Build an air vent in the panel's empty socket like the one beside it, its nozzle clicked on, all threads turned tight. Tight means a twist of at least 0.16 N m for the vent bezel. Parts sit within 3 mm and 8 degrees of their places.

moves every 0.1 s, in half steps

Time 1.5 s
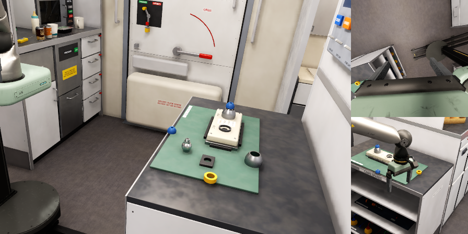C525 R386562421500600500413500549110e346484500

hold
B504500500
B513500500
B526500500
B539500501
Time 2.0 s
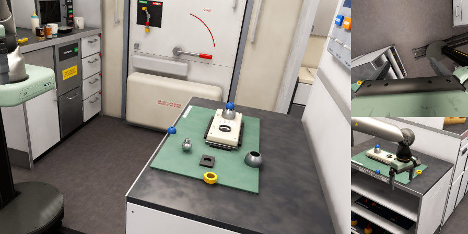C525 R394562419500600500413500549110e352484498

B549500501
B556500501
B560500501
B561500501
B559500501
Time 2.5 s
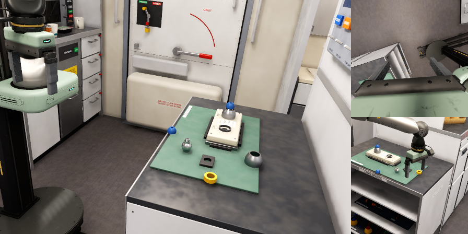C525 R426562410500600500413500549110e382484490

B554499501
B547499501
B537500500
B525500500
B512500500
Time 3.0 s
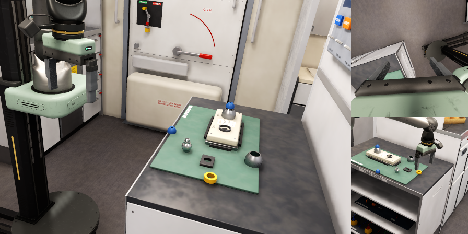C525 R447562404500600500413500549110e405484483

hold
hold
hold
hold
hold
R504502501
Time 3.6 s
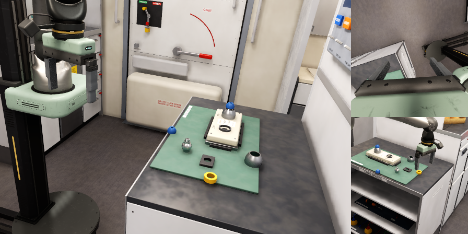C525 R446562405500600500413500549110e405484483

R521512504495494497500
R543524511489486496500
R566536516483480495500
R583546519480476491500
R587548521478474492500
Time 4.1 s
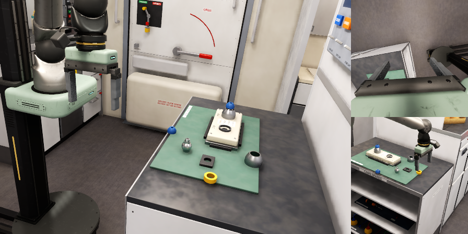C525 R460570408506599489407509535110e408483485

R587548523477474494500
R589548522475474494500
R587548521475476494460
R587546523475476496460
R589546522475476496460
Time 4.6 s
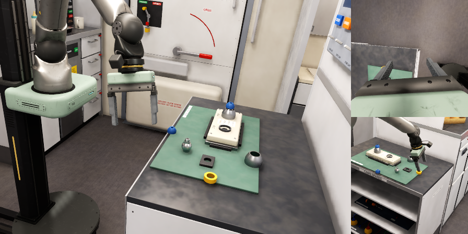C525 R485583414515594468402519508077e418485488

R587548523475476498479
R587546521473476499500
R587546523472476501500
R586546523472478501500
R587546521472480501500
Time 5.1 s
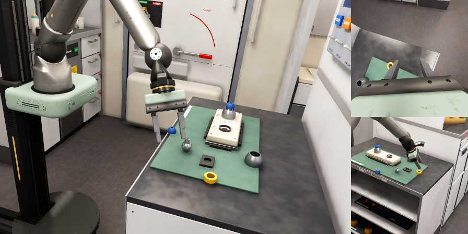C525 R509597420525583450403517481056e438493494

R587546521472480503500
R589544522470480505500
R585542521470482505500
R575536519474484505500
R562530515478488504500
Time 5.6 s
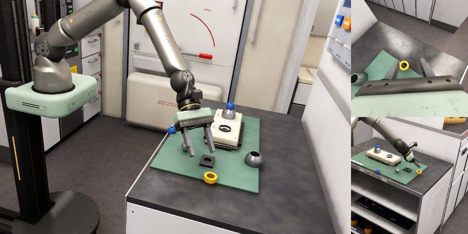C525 R533609427532570436409505460056e464511514

R544520508482492501500
R530514507488494500500
R515506503494496501500
hold
hold
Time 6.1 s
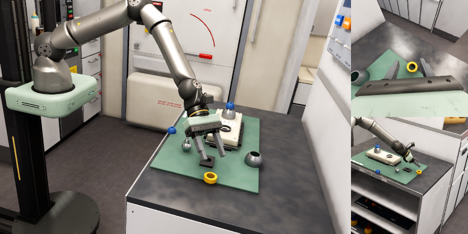C525 R540612428535564431411500455056e471521522

hold
hold
hold
R498500500
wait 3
R501524492
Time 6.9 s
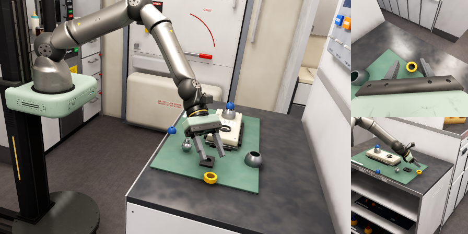C525 R540612428535564431411500455056e471521523

R501548486
R501554484
R502546487
R501538494
R502526498
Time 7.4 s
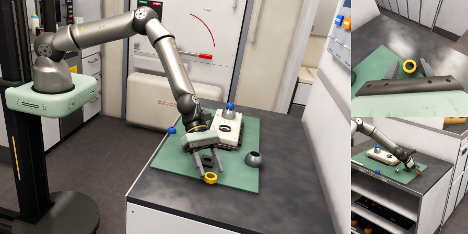C525 R540625425535564432411500455056e476533523

R500512500
hold
hold
R500498500500500500478
hold
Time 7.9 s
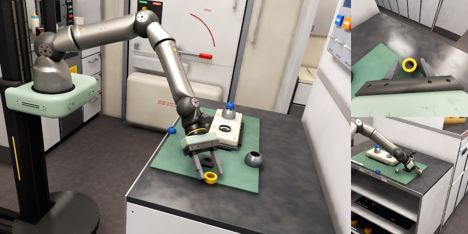C525 R540626425535564431411500455044e477535524

R500500500
hold
hold
R500500500500500500493
R500500500500500500504
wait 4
R504484513500498502500
R510468531502494502500
R516460554505490503500
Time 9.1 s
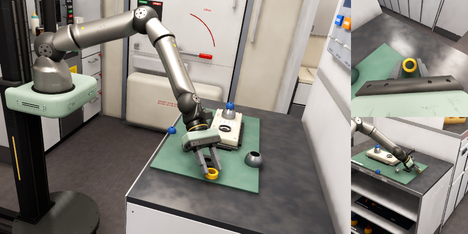C525 R541623428536565433412500453038e475530524

R523460571505488505500
R527462582505486505500
R528472588507484505490
R529480592507484503500e479464518
R529488590505484503500e484474523
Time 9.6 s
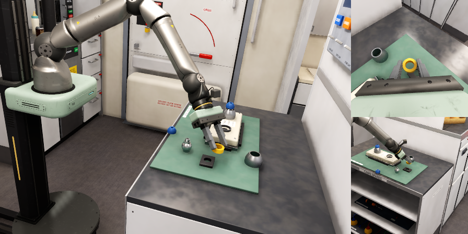C525 R548614451542569441419499441038e468515527

R529492594505484505500e487478517
R529494592507484505500e488480512
R529496594507484503500e488484512
R529494592504484501500e490488510
R524494577504486501500e491490508
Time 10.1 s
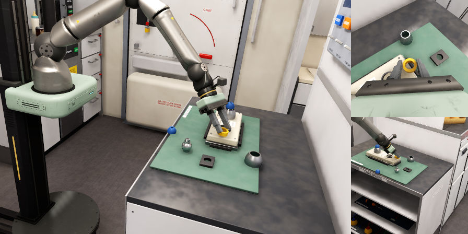C525 R557612477548573452429499429038e464510531

R519492560504490501500
R514494542502492502500
R509494529500494502500
R504498513
hold
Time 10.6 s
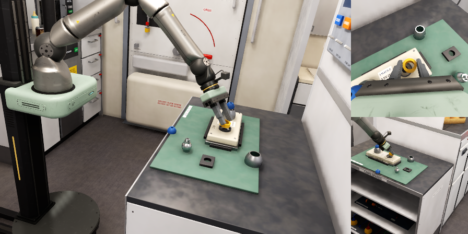C525 R560610488550575456434500425038e463509532

hold
R500500500
R500500502
R504504511
R508510521
R508510521
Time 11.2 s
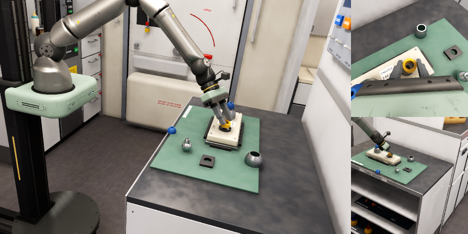C525 R561612491550575456434500425038e464510534

R505508515
R501508508
R501510504
R500510500
R500510500
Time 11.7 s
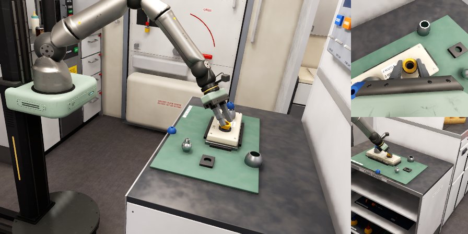C525 R562614493550575456434500425038e465512536

R502506500
R502504498
R502504498500500502500
R504504497
R504502497497500496500
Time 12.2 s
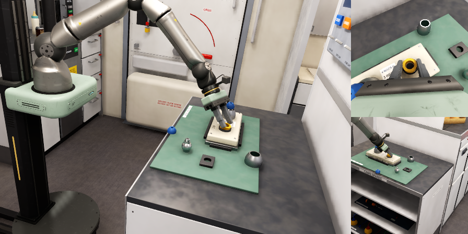C525 R562616492549576457434499425038e466513534

R502502498495500493500
R500506498490500492500
R498504500490500490500
hold
hold
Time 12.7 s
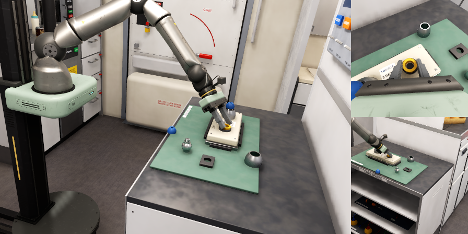C525 R562616493554569452434499424038e467518549

hold
hold
R500500500500500500519
hold
hold
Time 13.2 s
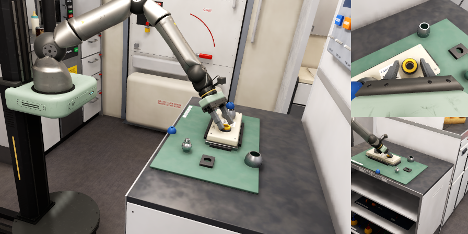C525 R562616492554569452434499425057e467518549

hold
R500496500
R491480494500502500500
R477464484500506500500
R451460468502510500500
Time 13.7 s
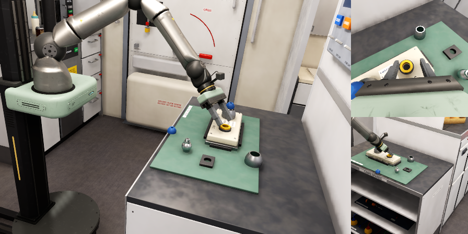C525 R558611490553569451432500427057e464514548

R428470452502512502496
R417484444502514502500
R414496442502514502500
R414506442503514504500
R417512444503516504500
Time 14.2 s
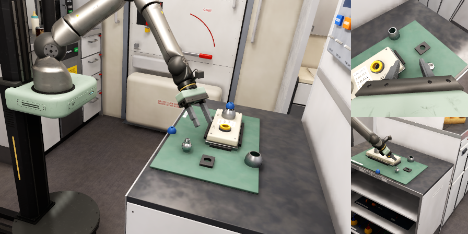C525 R535608474545571446423500436053e458506550

R428518452500514502500
R442520462500510500500
R458518473500508500500
R474514482500506502500
R488508492
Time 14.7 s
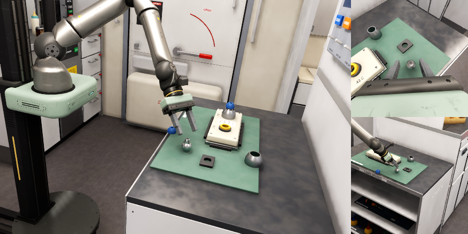C525 R522613466540572443418500443053e460512557

hold
hold
R500500500
R500504498
R503522493
R508540490
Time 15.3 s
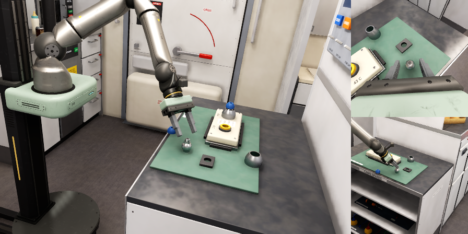C525 R522615465540572443418500443053e462515557

R510546490
R506542491
R503532493
R502522500
hold
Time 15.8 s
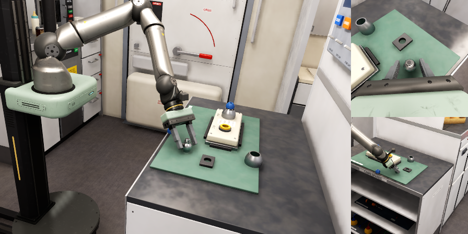C525 R524625464540572443418500443053e468527560

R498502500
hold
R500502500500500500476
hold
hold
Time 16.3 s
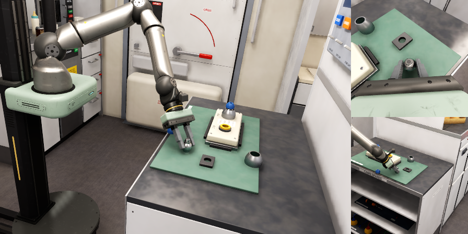C525 R524626464540572443418500443034e468527560

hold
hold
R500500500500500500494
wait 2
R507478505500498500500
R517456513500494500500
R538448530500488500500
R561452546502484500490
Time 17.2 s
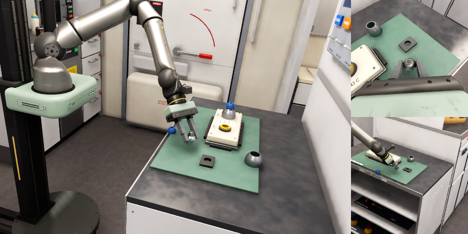C525 R528618467543572445421500439034e464518557

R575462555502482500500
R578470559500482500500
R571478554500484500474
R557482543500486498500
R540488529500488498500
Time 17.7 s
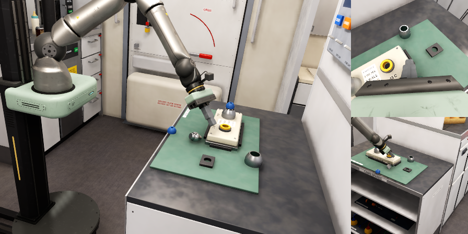C525 R547610481551572452431500427000e460507544

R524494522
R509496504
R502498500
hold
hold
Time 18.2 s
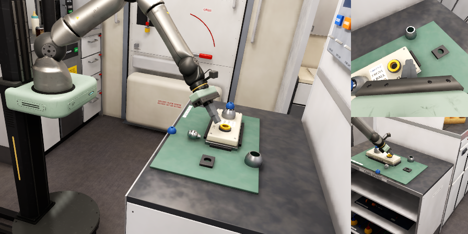C525 R551609484552572454434500425000e460507542

R492504501513518502500
R482506503523540504500
R475496498530554507500
R473494509532562508500
R471492507528566507500
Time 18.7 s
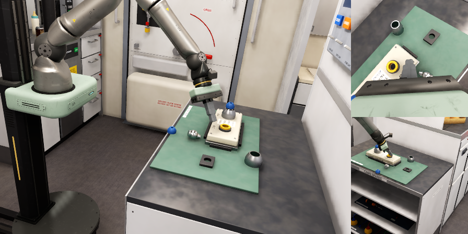C525 R546609485531583454410509457000e459503525

R471494507524568508540
R471498507520570511540
R470506505516572511540
R474514505510572510521
R480518504504572511500
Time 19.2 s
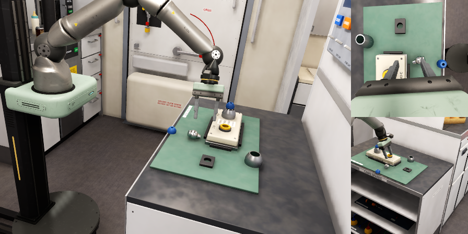C525 R538609487493592461403503526058e464511522

R483520505501572514500
R485522505497572517500
R486522503491570518500
R487520504487568519500
R489516504485560519500
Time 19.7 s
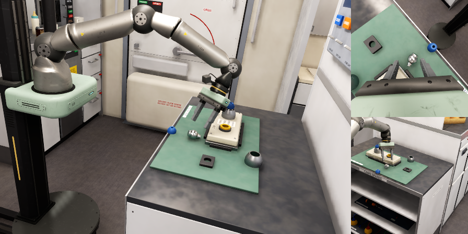C525 R534615488456586474442495582058e476533520

R491514504485550517500
R492512501486538513500
R496508503490528510500
R498504500495514507500
R498502498498504502500
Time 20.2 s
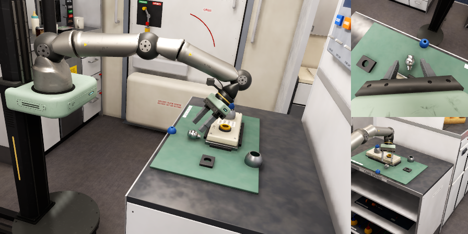C525 R532618489440578483472500596058e481553516

hold
hold
hold
hold
R502500500
hold
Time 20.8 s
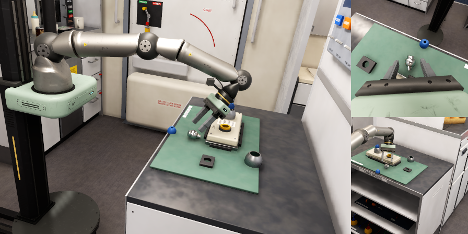C525 R532617489440578483472500596058e481553516

R502500500
hold
hold
R492516499
R484532499500502500500
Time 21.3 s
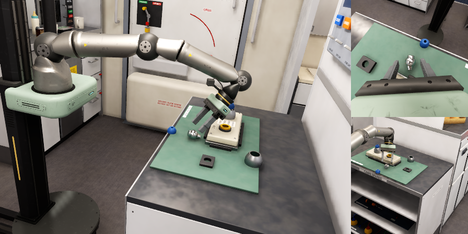C525 R532619489440578483472500596058e481553516

R486536499
R492532499498502500500
R496526501
R500518500
R500510498
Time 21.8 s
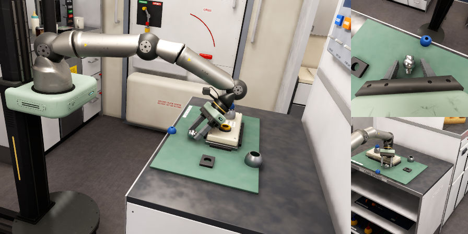C525 R530627489439578483474501597058e481554516

hold
hold
R502500500500500500471
hold
R500500500
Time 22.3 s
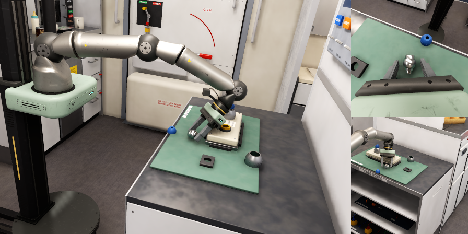C525 R530627488439578483474501597058e481555516

hold
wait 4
R500500500500500500494
hold
hold
R502484500499500496500
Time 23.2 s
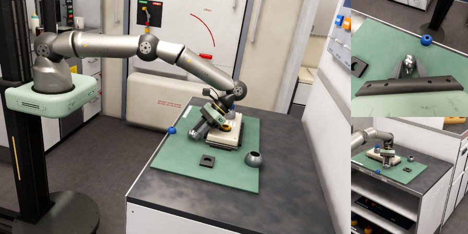C525 R530627488439578483474501597034e481554516

R504470499494500487500
R510470500485502472500
R516476499478502457500
R520478498477502449500
R522474500478504445500e457396553
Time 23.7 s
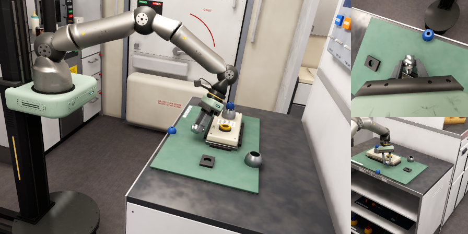C525 R533620488465589471479523595034e475529524

R526474499479504443500e455410553
R526474499481504442490e454424549
R527474501485504442500e456436549
R529474503487504441500
R531474504489502441500
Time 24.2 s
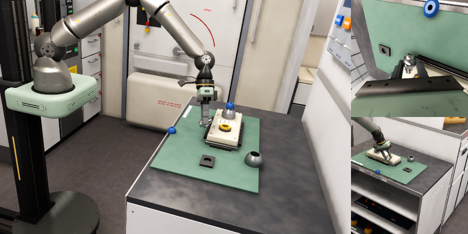C525 R540613488514589457503543590034e463509539

R535478504493502440500
R538480505497502440500
R538484507499500439500
R538488509499498441500
R539494511501496441500
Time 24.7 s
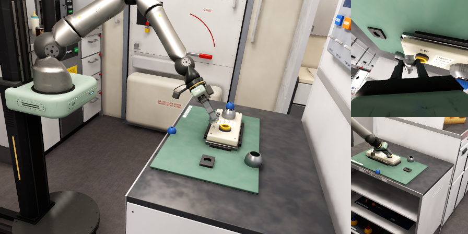C525 R550608490559566454528536589033e459511558

R536498510504494442500
R530500507505494448500
R521502506504494457500
R515502505502494467500
R509502502501496484500
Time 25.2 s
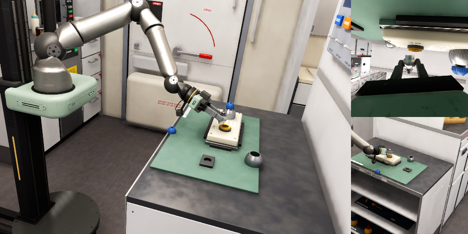C525 R557608492585535460536518592033e465528568

R502502502501500496500
hold
R500500500500500500500
hold
R502500502
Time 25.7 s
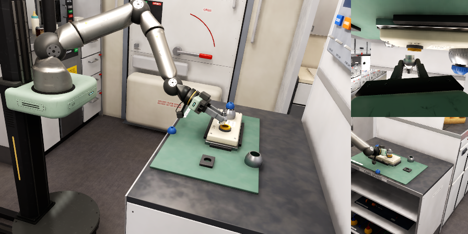C525 R558608492585534461536517592033e465529568

R513502506
R524506508
R519510505
R511514502
R504514501
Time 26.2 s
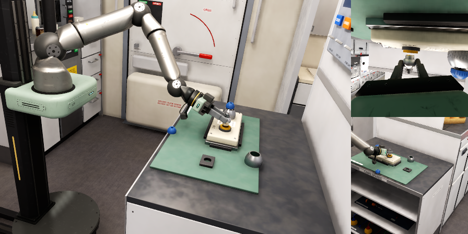C525 R562611493585534460536517592033e466532569

R502514502
R500514500
R500512500
R500506500
hold
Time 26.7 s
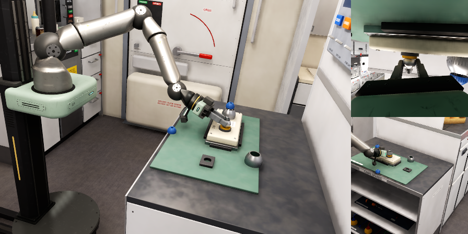C525 R562613493586533461536517592033e467535569

hold
R500502500500500500528
hold
hold
hold
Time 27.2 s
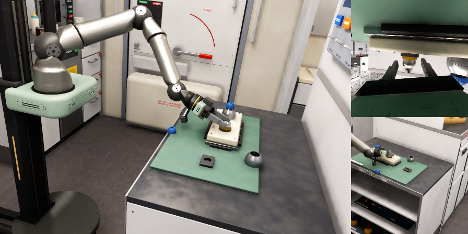C525 R562614493586533461536517592061e468535569

R500484500
R500460500
R498442500491496508500
R500434500475492519500
R502430498457484530500
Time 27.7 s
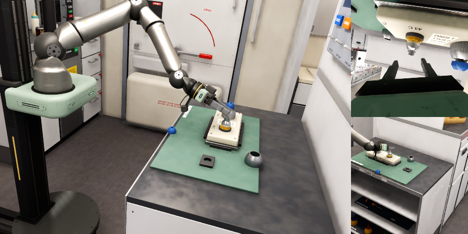C525 R562600493584537460529533590061e463526569

R503428493439476542500
R507432480430470549500
R515440469430468553500
R519468450430466553500
R524506443430462553500e528506452
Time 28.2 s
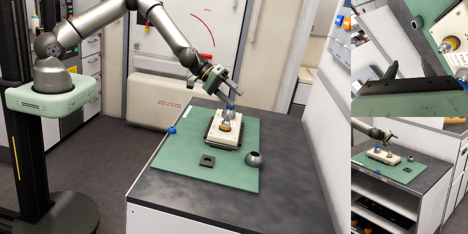C525 R565587484576548456476584549061e460516564

R528536442433460555512e540526450
R526552444437458556500
R521556449441458554500
R518554454446458550500
R516552463453462545500
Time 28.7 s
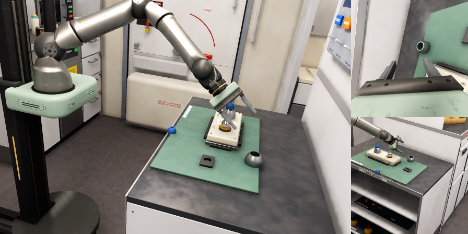C525 R572601470566559454428567481073e469522547

R512538467464470535500e506484397
R512526477474476525500e495474385
R511516480480480522500e492484402
R509522484480480522500e498502421
R509524482478478524500e500512431
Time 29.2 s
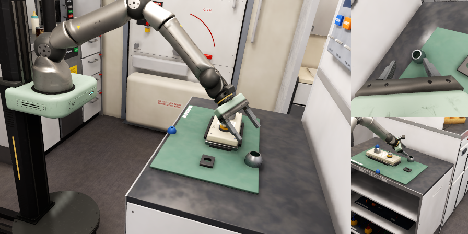C525 R575608464561563452422539451073e470519521

R513530469471470532500e502526422
R517536462467462541500e505540416
R516530465470466536500e504542430
R513516473478474526500e500532453
R508506486488484514500e502518477
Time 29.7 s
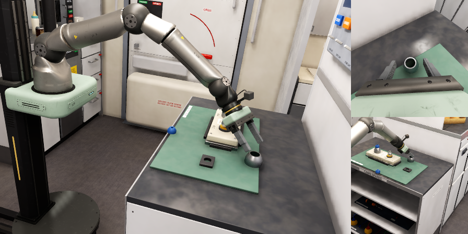C525 R579615455555569452433501426073e471528502

Re501504494
R500500500498498500500
R500500500
R500504500
R504520497
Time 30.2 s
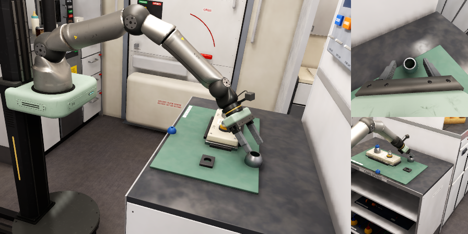C525 R579616455555568452434500424073e471529501

R509538494
R511546492
R509542492
R506532497
R502522500
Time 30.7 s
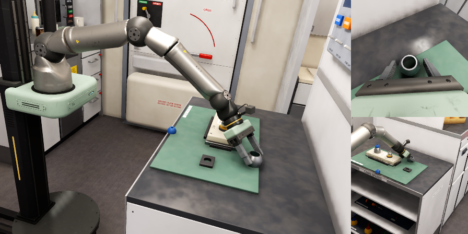C525 R581626453555568452434500424073e474538500

R500510500
R500504500
hold
R500500500500500500477
R500500500
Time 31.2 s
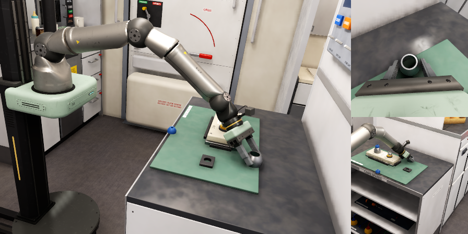C525 R581627453555568452434500425056e474539501

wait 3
R500500500500500500492
hold
hold
R494478509
R486456523
R475440543
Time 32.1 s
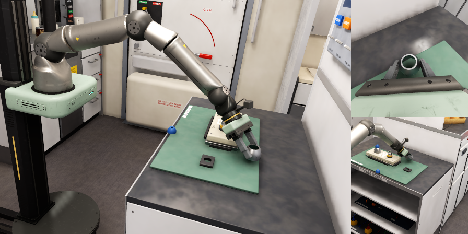C525 R579621457555568452435500424056e473534503

R466438557500500500490
R458436569
R455442575
R453450578e464430545
R451456578e461436542
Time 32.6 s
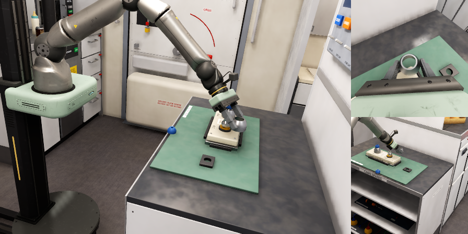C525 R567605477556568452435500424056e465512517

R456468569e467450543
R464482559
R475496543
R483504528
R492504514
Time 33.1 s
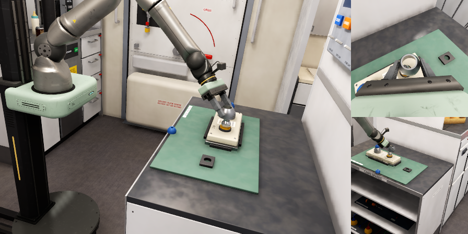C525 R559602489555568452435500424056e459503526

hold
hold
hold
R511514514
R519530525
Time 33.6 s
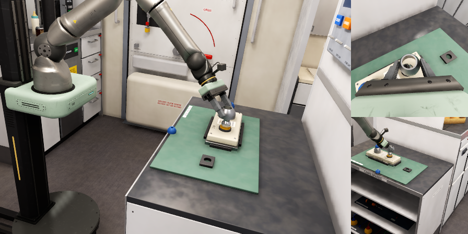C525 R560604491555568452435500424056e459504527

R516544519
R505546505
R500538500
R498524500
R498516500
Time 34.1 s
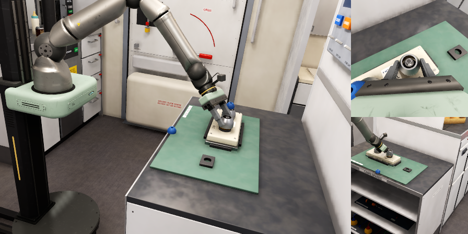C525 R562614493555568452434500424056e465511530

R500514500
R500512500
R500510500
hold
R500502500
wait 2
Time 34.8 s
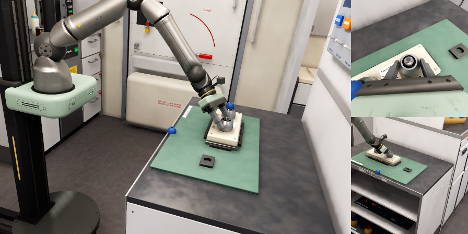C525 R562616493555568452435500424056e466512530

R500502500500500500516
hold
hold
hold
R500500500503500508500
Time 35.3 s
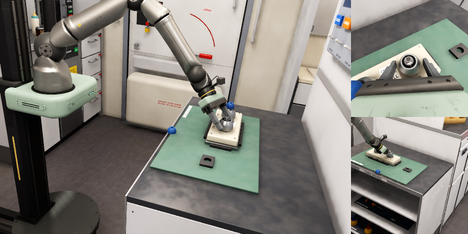C525 R561617493555569452435499424072e466512530

R500502500508496519500
R500502498513492526497
R500502500515490528500
R500502502515488528500
R498502502515488528500
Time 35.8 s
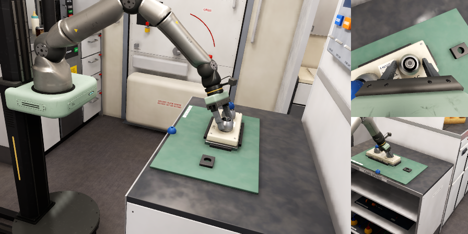C525 R562617493539585465442494419069e465514512

R498502500515488526500
R498502502517486525500
R498502502517486525500
R498502500517488525500
R498502502517488525500
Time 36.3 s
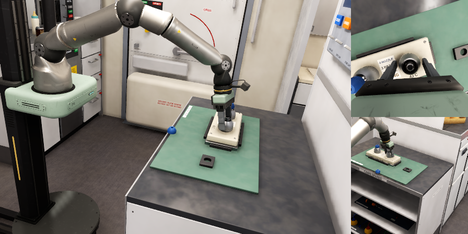C525 R561617494519597483453494412069e467523498

R500502502517488525500
R498502500518488523500
R498504502518486523500
R498502500515490518500
R500502502508496509500
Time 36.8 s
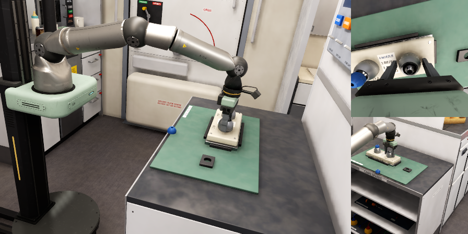C525 R561618494500600500464500407069e472538495

hold
hold
hold
R498502500500500500484
R498502500500506500500
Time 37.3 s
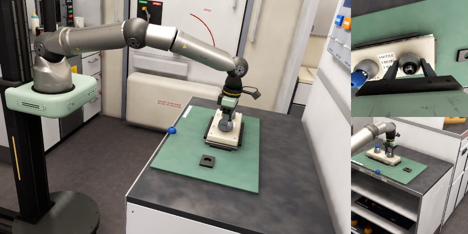C525 R560618494500600500463500407056e472539495

R500502500500544500500
R500502502500584500500
R500502502500600500500
R500502502500604500496
R500502502498604500500
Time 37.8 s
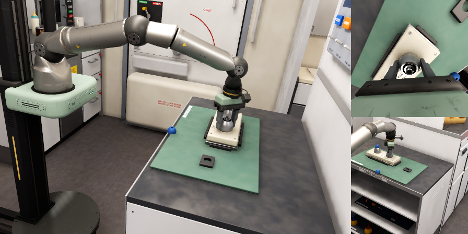C525 R560618494500600500406500465057e473537498

R500502502498602500500
R500502502500602500500
R500502502500604500500
R500502502500604500500
R500502502500604500500
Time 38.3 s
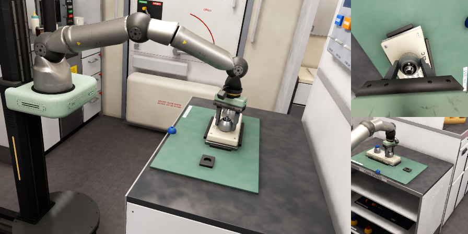C525 R560618494500600500420500560056e474535502

R500502502500604500500
R500502502500602500500
R500502502500602500500
R498502502500604500500
R498502502500604500500
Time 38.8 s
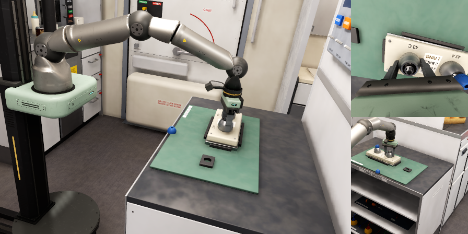C525 R560618494500600500507500600056e474534507

R498502502500602500500
R498502502500602500500
R498502502500604500500
R498502502500604500500
R498502502500602502500
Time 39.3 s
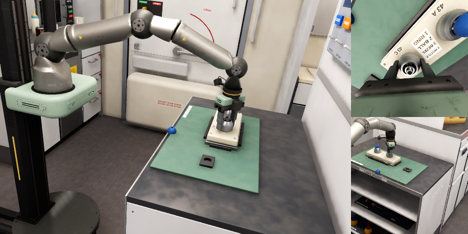C525 R560618494500600500588500548056e475534511

R498502502500604502500
R500502502500604500500
R500502502500602500500
R500502502500602500500e502502510
R500502502500604500500
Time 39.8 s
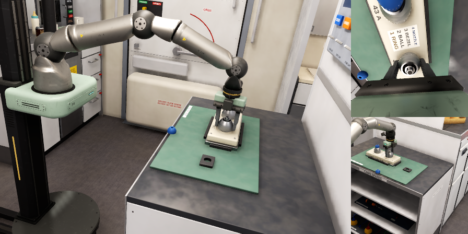C525 R560618494500600500588500452056e476534515

R500502502500604500500
R500502502500602500500
R500502502500602500500
R500502502500604500500
R500502502500596500500
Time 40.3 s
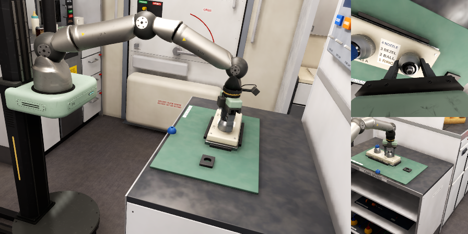C525 R560618494500600500508500400056e477536520

R500502502500558500500
R500502502500520500500
hold
hold
R500502502500498500510
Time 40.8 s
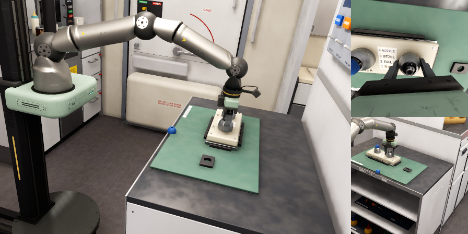C525 R560618494500600500490500400059e477536521

R500502502500498500508
R500500498500492500500
R500500498500454500500
R500500498500412500500
R500498500500396500500
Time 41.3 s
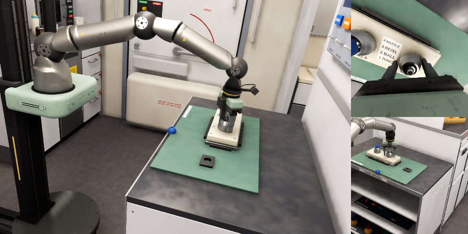C525 R560619494500600500536500407064e477536519

R500498500500392500500
R500500498500392500500
R500502500500392500500
R500500500500392500500
R500500500500394500500
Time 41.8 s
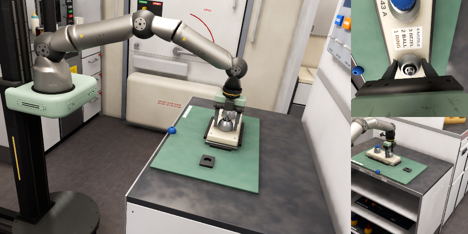C525 R560619494500600500599500484064e476534515

R500500500500394500500
R500500500500394502500
R500500500500392502500
R500500498500392500500
R500498500502392500500
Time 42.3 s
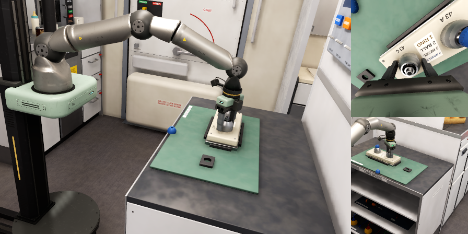C525 R560618494500600500564500577064e475534510

R500500500500394500500
R500502500500394500500
R500500500500392500500
R500500500500392500500
R500500500500394500500
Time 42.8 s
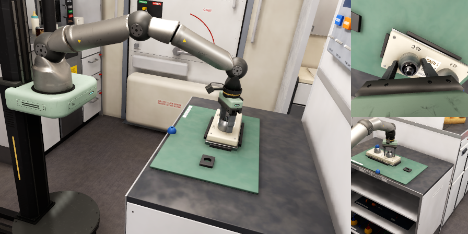C525 R560619494500600500466500594064e474534506

R500500500500394500500
R500500500500392500500
R500500500500392500500
R500500500500400500500
R500500500500440500500
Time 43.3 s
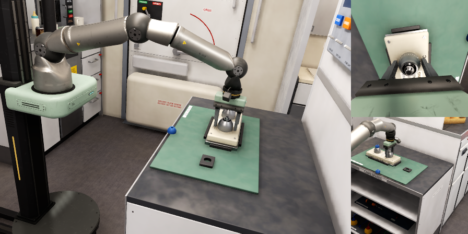C525 R560618494500600500403500526064e473536501

R500500500500480500500
hold
R500500500500502500489
hold
R500500502500508500500
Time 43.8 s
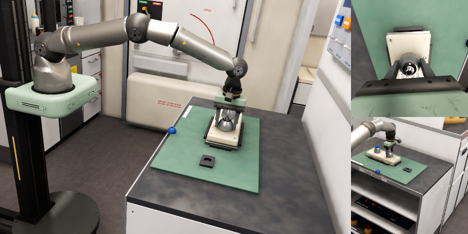C525 R560618494500600500403500524056e473536501

R500500502500546500500
R500500502500586500497
R500500502500604500500
R500500502500608500500
R500500502500608500500
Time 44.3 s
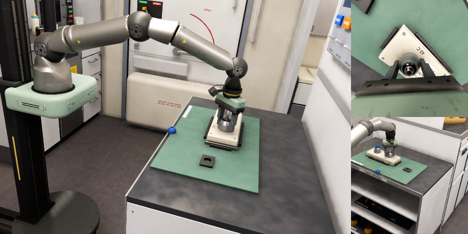C525 R560619494500600500455500589056e474535504

R500500502500606500500
R500500502500608500500e504500509
R500500502500608500500
R500500502500606500500
R500500502500608500500
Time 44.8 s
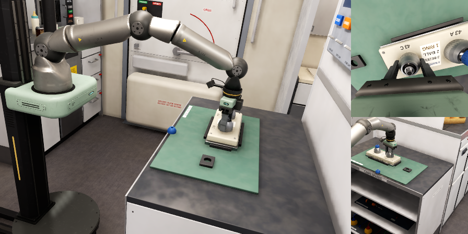C525 R560619494500600500554500584056e475534508

R500500502500608500500
R500500502500606500500
R500500502500608500500
R500500502500608500500
R500500502500606500500
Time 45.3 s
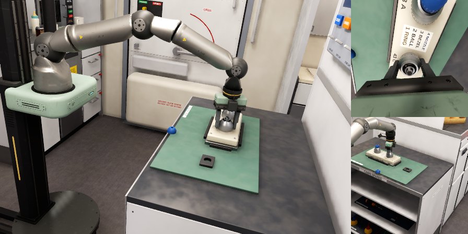C525 R560619494500600500600500496056e476534513

R500500502500606500500
R500500502500608500500
R500500502500608500500
R500500502500608500500
R500500502500608500500
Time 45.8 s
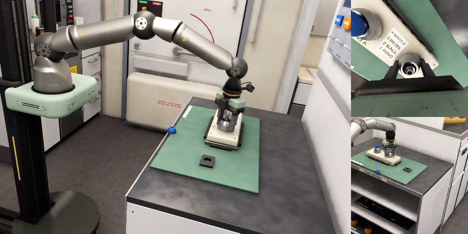C525 R560619494500600500547500412056e477535518

R500500502500606500500
R500500502500598500500
R500500502500562500500
hold
R500500502500502500500
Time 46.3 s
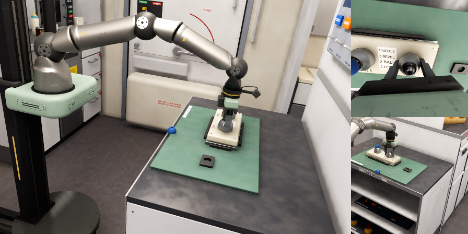C525 R560619494500600500491500400056e477536521

hold
R500500502500498500509
hold
hold
R500500498500500500500
R500500498500492500500
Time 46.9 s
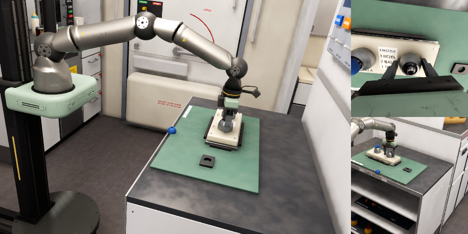C525 R560619494500600500491500400065e477536521

R500500498500454500500
R500500498500414500500
R500500498500396500500
R500500500500392500500
R498500500500394500500
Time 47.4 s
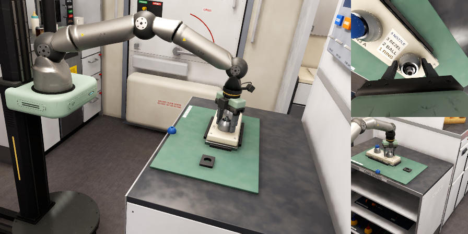C525 R560619494500600500563500422065e477535518

R498502500500394500500
R500500500500392500500
R500500500500392500500
R500500500500394500500
R500500500500394502500
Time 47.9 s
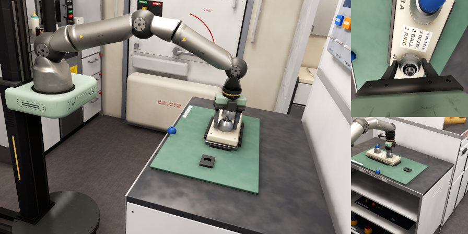C525 R560619494500600500599500514065e476534513

R500500500500392502500
R500500500500392500500
R500500500500392500500
R500500500500394500500
R500500500500394500500
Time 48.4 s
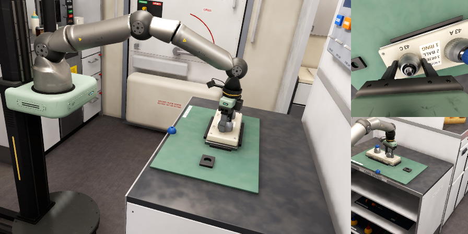C525 R560619494500600500538500592065e475534509

R500498500500392500500
R500500500500392500500
R500502500500392500500
R500500500500392502500
R500500500500394502500
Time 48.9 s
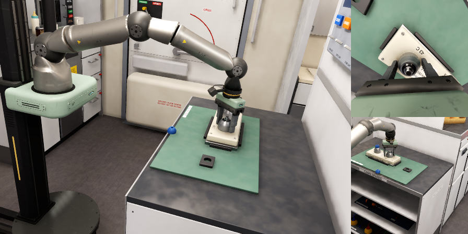C525 R560619494500600500439500579065e474535504

R500500500500394500500
R500500500500400500500
R500500500500438500500
hold
hold
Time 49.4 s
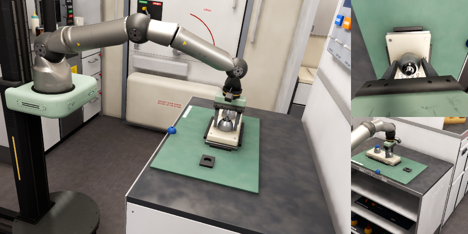C525 R560619494500600500403500523065e473536501

R500500500500500500488
hold
hold
hold
R500500500500508500496
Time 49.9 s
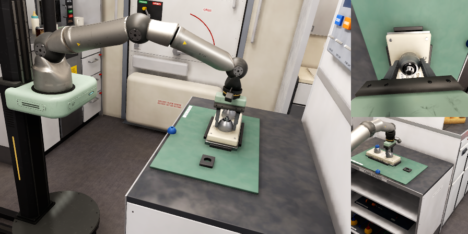C525 R560619494500600500403500523056e473536501

R500500500500546500500
R500500500500588500500
R500500500500604500500
R498500500500606500500
R498500500500608500500e501496508
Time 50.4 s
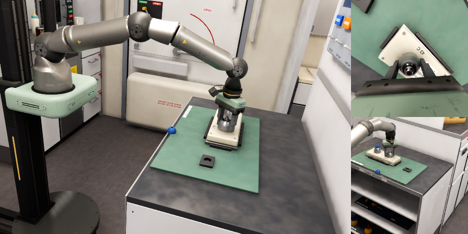C525 R560619494500600500454500589056e474535505

R498500500500608500500
R498500500500608500500
R498500502500608500500
R498500502500606500500
R498500502500606500500
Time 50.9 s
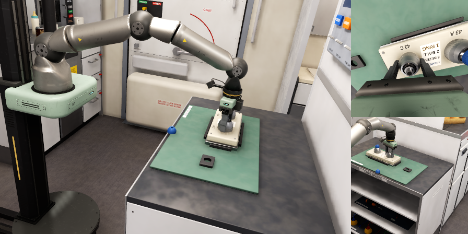C525 R560619494500600500554500584056e475534508

R498500502500608500500
R498500502500608500500
R498500502500608500500
R498500502500606500500
R498500502500606500500
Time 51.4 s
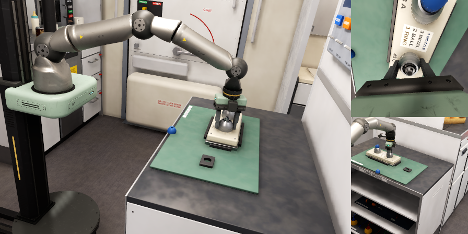C525 R560619494500600500600500497056e476534513

R500500502500608500500
R500500502500608500500
R500500502500606500500
R500500502500606500500
R500500502500608500500
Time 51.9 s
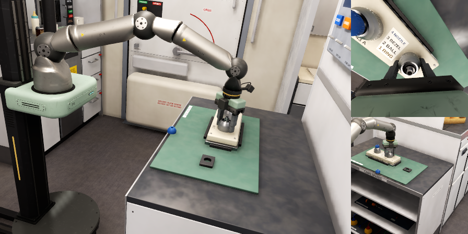C525 R560619494500600500548500412056e477535518

R500500502500608500500
R500500502500600500500
R500500502500562500500
hold
hold
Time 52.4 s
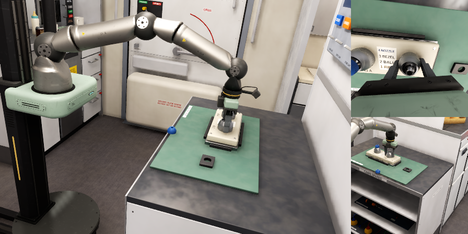C525 R560619494500600500491500400056e477536521

hold
R500500502500500500510
R500500502500500500509
hold
R500500498
R500500498500474500500
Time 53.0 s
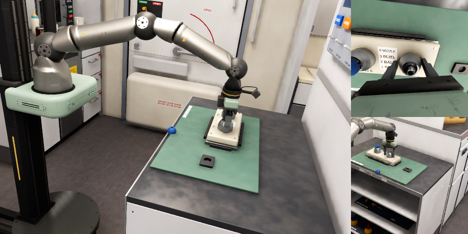C525 R560619494500600500491500400065e477536521

R500500498500432500500
R500500498500404500500
R500500500500396500500
R500500500500394500500
R500500500500394500500
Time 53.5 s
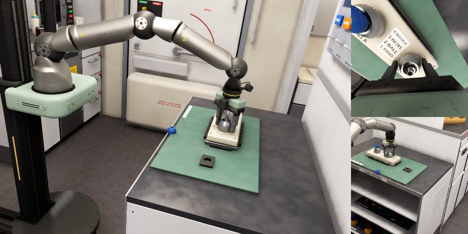C525 R560619494500600500569500428065e477535517

R500500500500396500500
R500500500500396500500
R500500500500396500500
R500500500500396500500
R500500500500396502500
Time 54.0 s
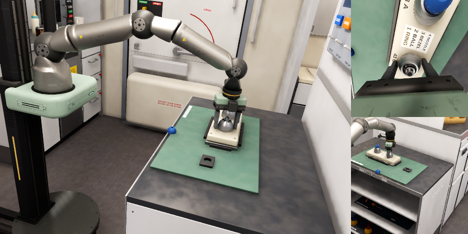C525 R560619494500600500598500520065e476534513

R500500500500396502500
R500500500500394500500
R500500500500394500500
R500500500500396500500
R500500500500396500500
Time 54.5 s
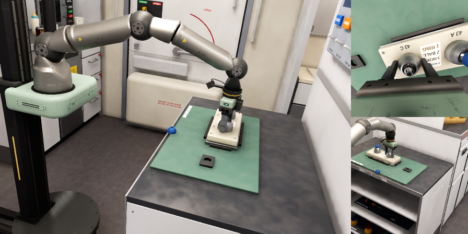C525 R560619494500600500534500594065e475534508

R500500500500396500500
R500500500500396500500
R500500500500394500500
R500500500500394500500
R500502500500420502500
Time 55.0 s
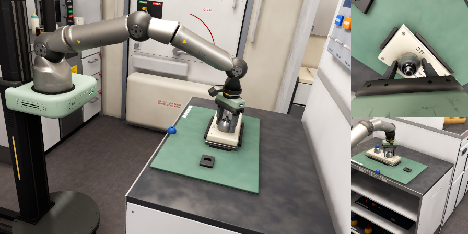C525 R560619494500600500438500578065e474535504

R500500500500464502500
R500500500500492500500
hold
R500500500500500500488
hold
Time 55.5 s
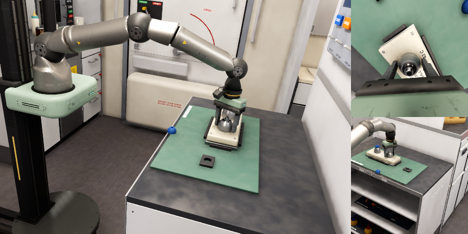C525 R560619494500600500426500567065e474535503

hold
hold
R500500502500524500500
R500500500500566500496
R500500500500594500500
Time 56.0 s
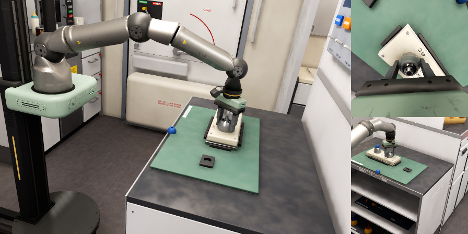C525 R560619494500600500444500583056e474535504

R500500500500600500500
R500500502500600500500
R498500502500602500500e501496508
R498500502500602500500
R498500500500602500500
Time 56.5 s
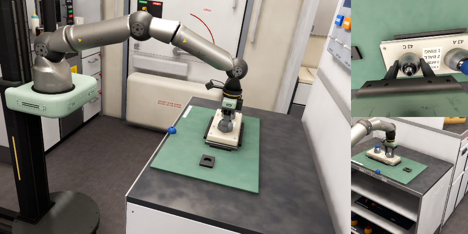C525 R560619494500600500537500593056e475534508

R500500502500602500500
R500500502500602500500
R500500502500600500500
R498500502500600500500
R498500502500602500500
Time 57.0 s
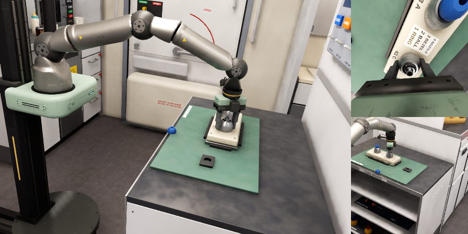C525 R560619494500600500598500520056e476534512

R500500502500602500500
R500500502500602500500
R500500502500600500500
R500500502500602500500
R500500502500602500500
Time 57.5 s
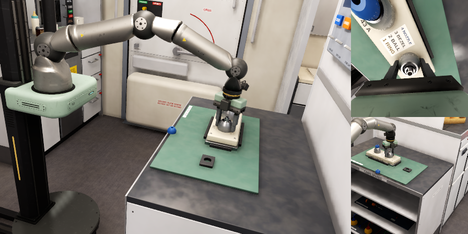C525 R560619494500600500571500430056e477535517

R500500500500594500500
R498500500500580500500
R498500500500572500500
R498500500500570500500
R498500502500554500500
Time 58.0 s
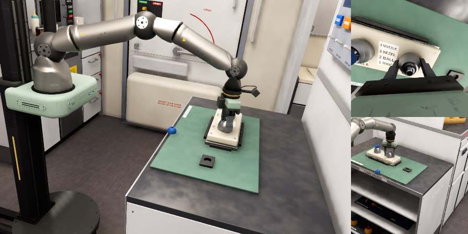C525 R560619494500600500503500400057e477536520

R500500502500526502500
hold
R500500500500502500500
hold
hold
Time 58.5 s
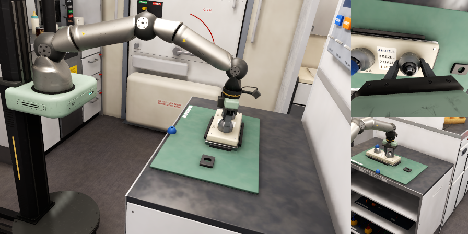C525 R560619494500600500491500400056e477536521

R500500502500500500510
R500500502500500500509
hold
R500500498
R500500498500484500500
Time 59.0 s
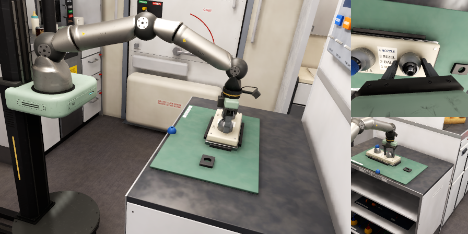C525 R560619494500600500491500400065e477536521

R500500498500454500500
R500500500500432500500
R500500500500426500500
R500500500500442500500
R500500500500474500500
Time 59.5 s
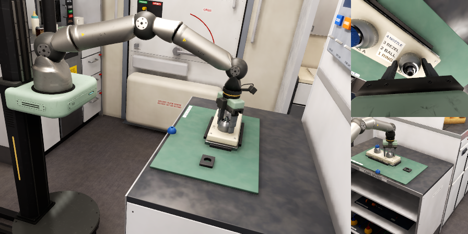C525 R560619494500600500545500411065e477535519

hold
R500500500500500500500
R500500500500500500487
hold
hold
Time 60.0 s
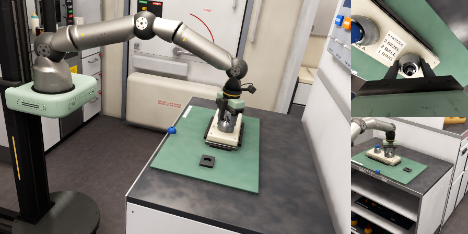C525 R560619494500600500547500412057e477535519

hold
R498500500500514500500
R498502500500538500494
R500500502500542500500
R500500502
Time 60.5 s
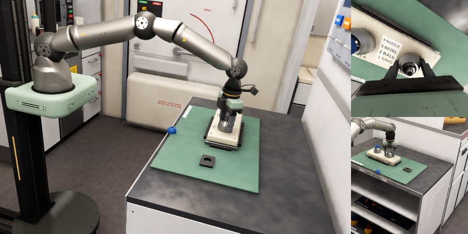C525 R560619494500600500527500404056e477536519

R500500502500506500500
hold
hold
R498500500500502500516
hold
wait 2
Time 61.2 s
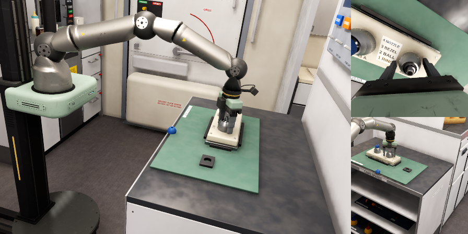C525 R560619494500600500526500403072e477535520

R500488500502500498500
R500466502505498495500
R492442501508494488500
R480424504511490480500
R456432504514486477500
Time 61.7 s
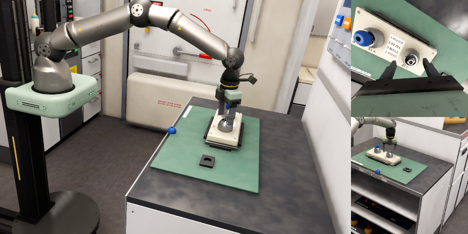C525 R558608495509599506530503405072e471522519

R429466503516486475500
R415500503516486475479
R412522506514486475500
R414538506511488474500
R416544505511488474500
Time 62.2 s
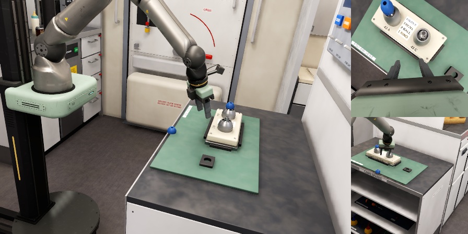C525 R536608496532592521544505410051e451498509

R416542505513486473500
R420540505511486474500
R423534504510488476500e438508395
R434526504509490480500e440516403
R447518501507494482500e444522415
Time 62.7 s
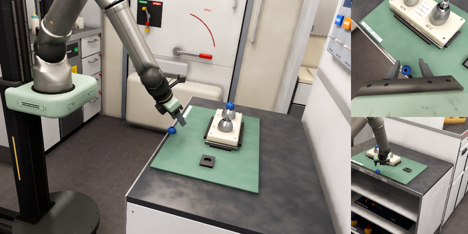C525 R515618497550580534554502416051e433497482

R462508501504496487500e454518437
R476502502502496491500
hold
hold
hold
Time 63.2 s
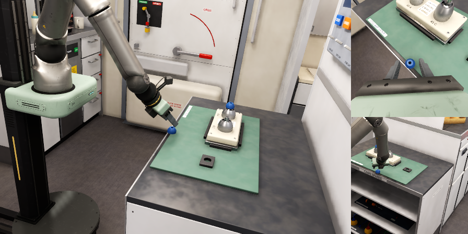C525 R509619497555575537556500417051e426500472

hold
R507516505
R514532510
R514536508
R507530507
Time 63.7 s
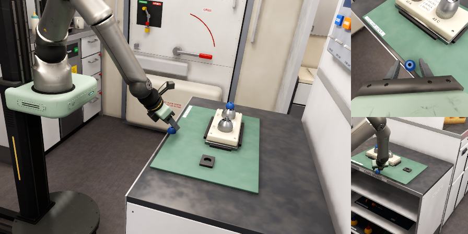C525 R511624499554575537556500417051e428506467

R503524504
R502518500
hold
R500502500
hold
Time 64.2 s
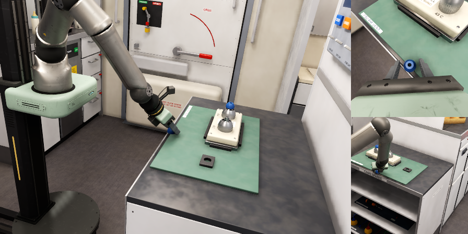C525 R512628499554575537556500417051e429511463

R498500500500500500477
R500500500
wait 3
R500500500500500500492
hold
hold
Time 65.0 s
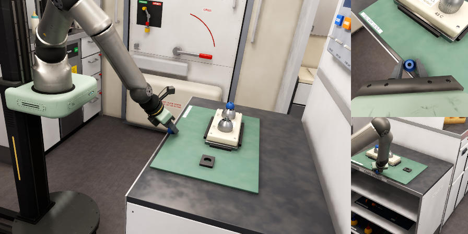C525 R512628499555575537556500417034e429511462

R516488499
R538474497500502500500
R560464497500506502500
R578456492500508500490
R586450492498508500500
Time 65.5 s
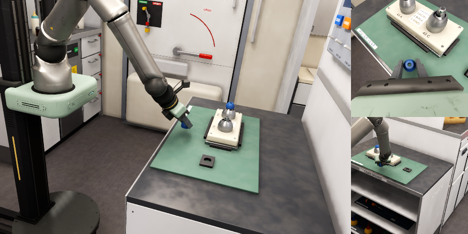C525 R527619498556576535552500415034e437504476

R586448492498508500500
R584446493500508500500
R582446491500508500500
R572454493500508498500
R558464495500506498500
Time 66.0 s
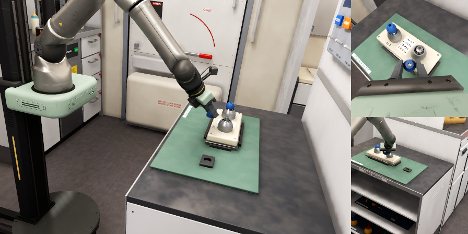C525 R549605496558576530547500412033e448501493

R542474494
R526482497500502500500
R512492498
R504498499
hold
hold
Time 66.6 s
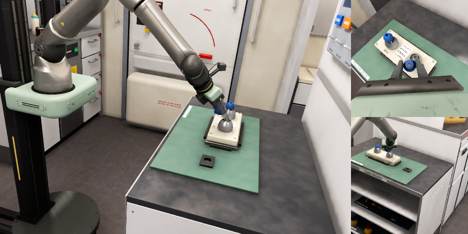C525 R554602495558576530545500411033e450502497

R514504499
R530506497
R536506497
R532504498
R522506498
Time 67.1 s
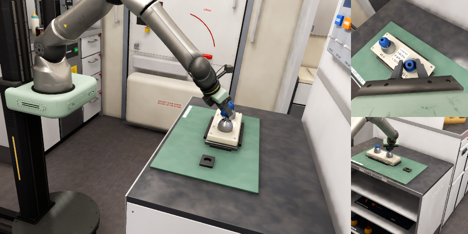C525 R561603495558576530546500411033e455507498

R514508497
R506510499
R502510500
R500508500
R500510500
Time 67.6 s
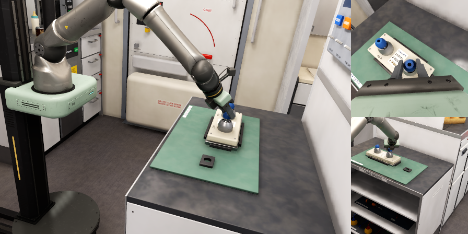C525 R563605495558575530545500411033e457509497

R500516500
R500520500
R500524500
R500530500
R500534500
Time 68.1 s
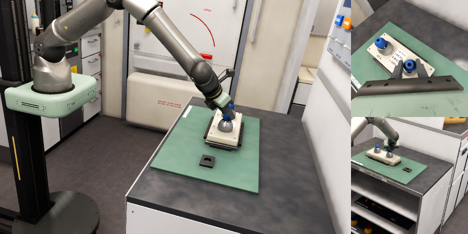C525 R563606495559575530546499411033e457510496

R500538500
R500530500
hold
hold
R498518500
R498508500
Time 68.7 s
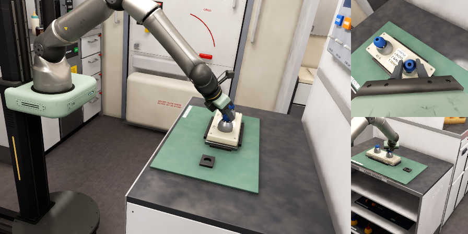C525 R563607495560574530545499411033e457510495

R498504500
R498500500
R500496500
R500494500
R500494500
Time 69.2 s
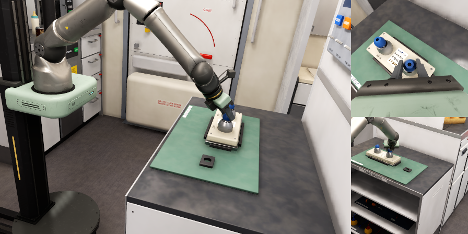C525 R562607495558576530546500411033e457510497

hold
hold
R500502500
R500506500500500500522
hold
hold
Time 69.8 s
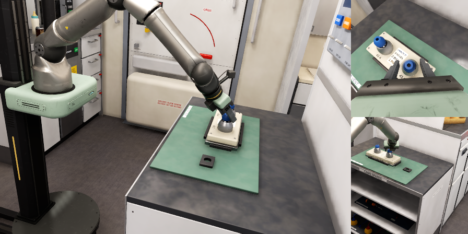C525 R562607495558576530546500411055e458510497

hold
R500498498
R491480496
R480458489500500500514
R462440483
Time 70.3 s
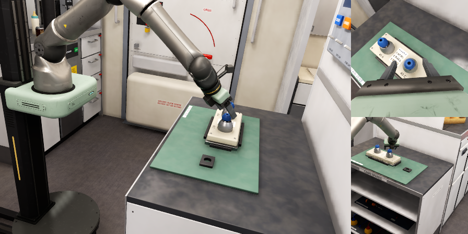C525 R559601493558576530546500411069e455506497

R451432474
R446430473
R451436476
R462450481500500500500
R475466486
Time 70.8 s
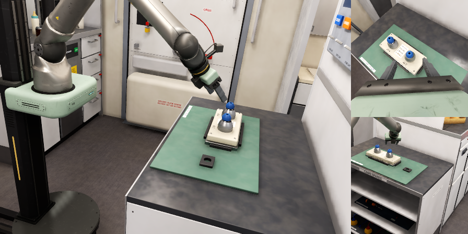C525 R547584487559575530545500411069e441493499

R489484494
hold
hold
hold
hold
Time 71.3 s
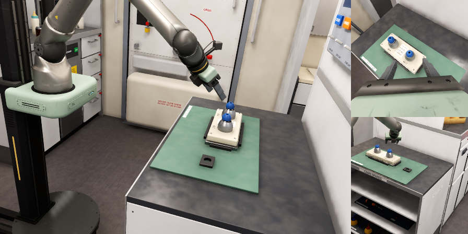C525 R546583486558576530545500411069e440492499

hold
hold
hold
hold
hold
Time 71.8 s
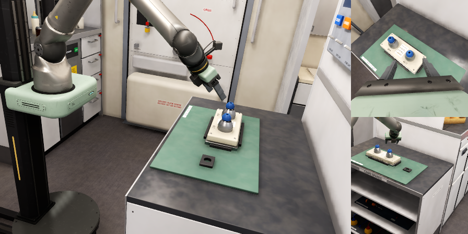C525 R546583486558576530545500411069e440492499

done
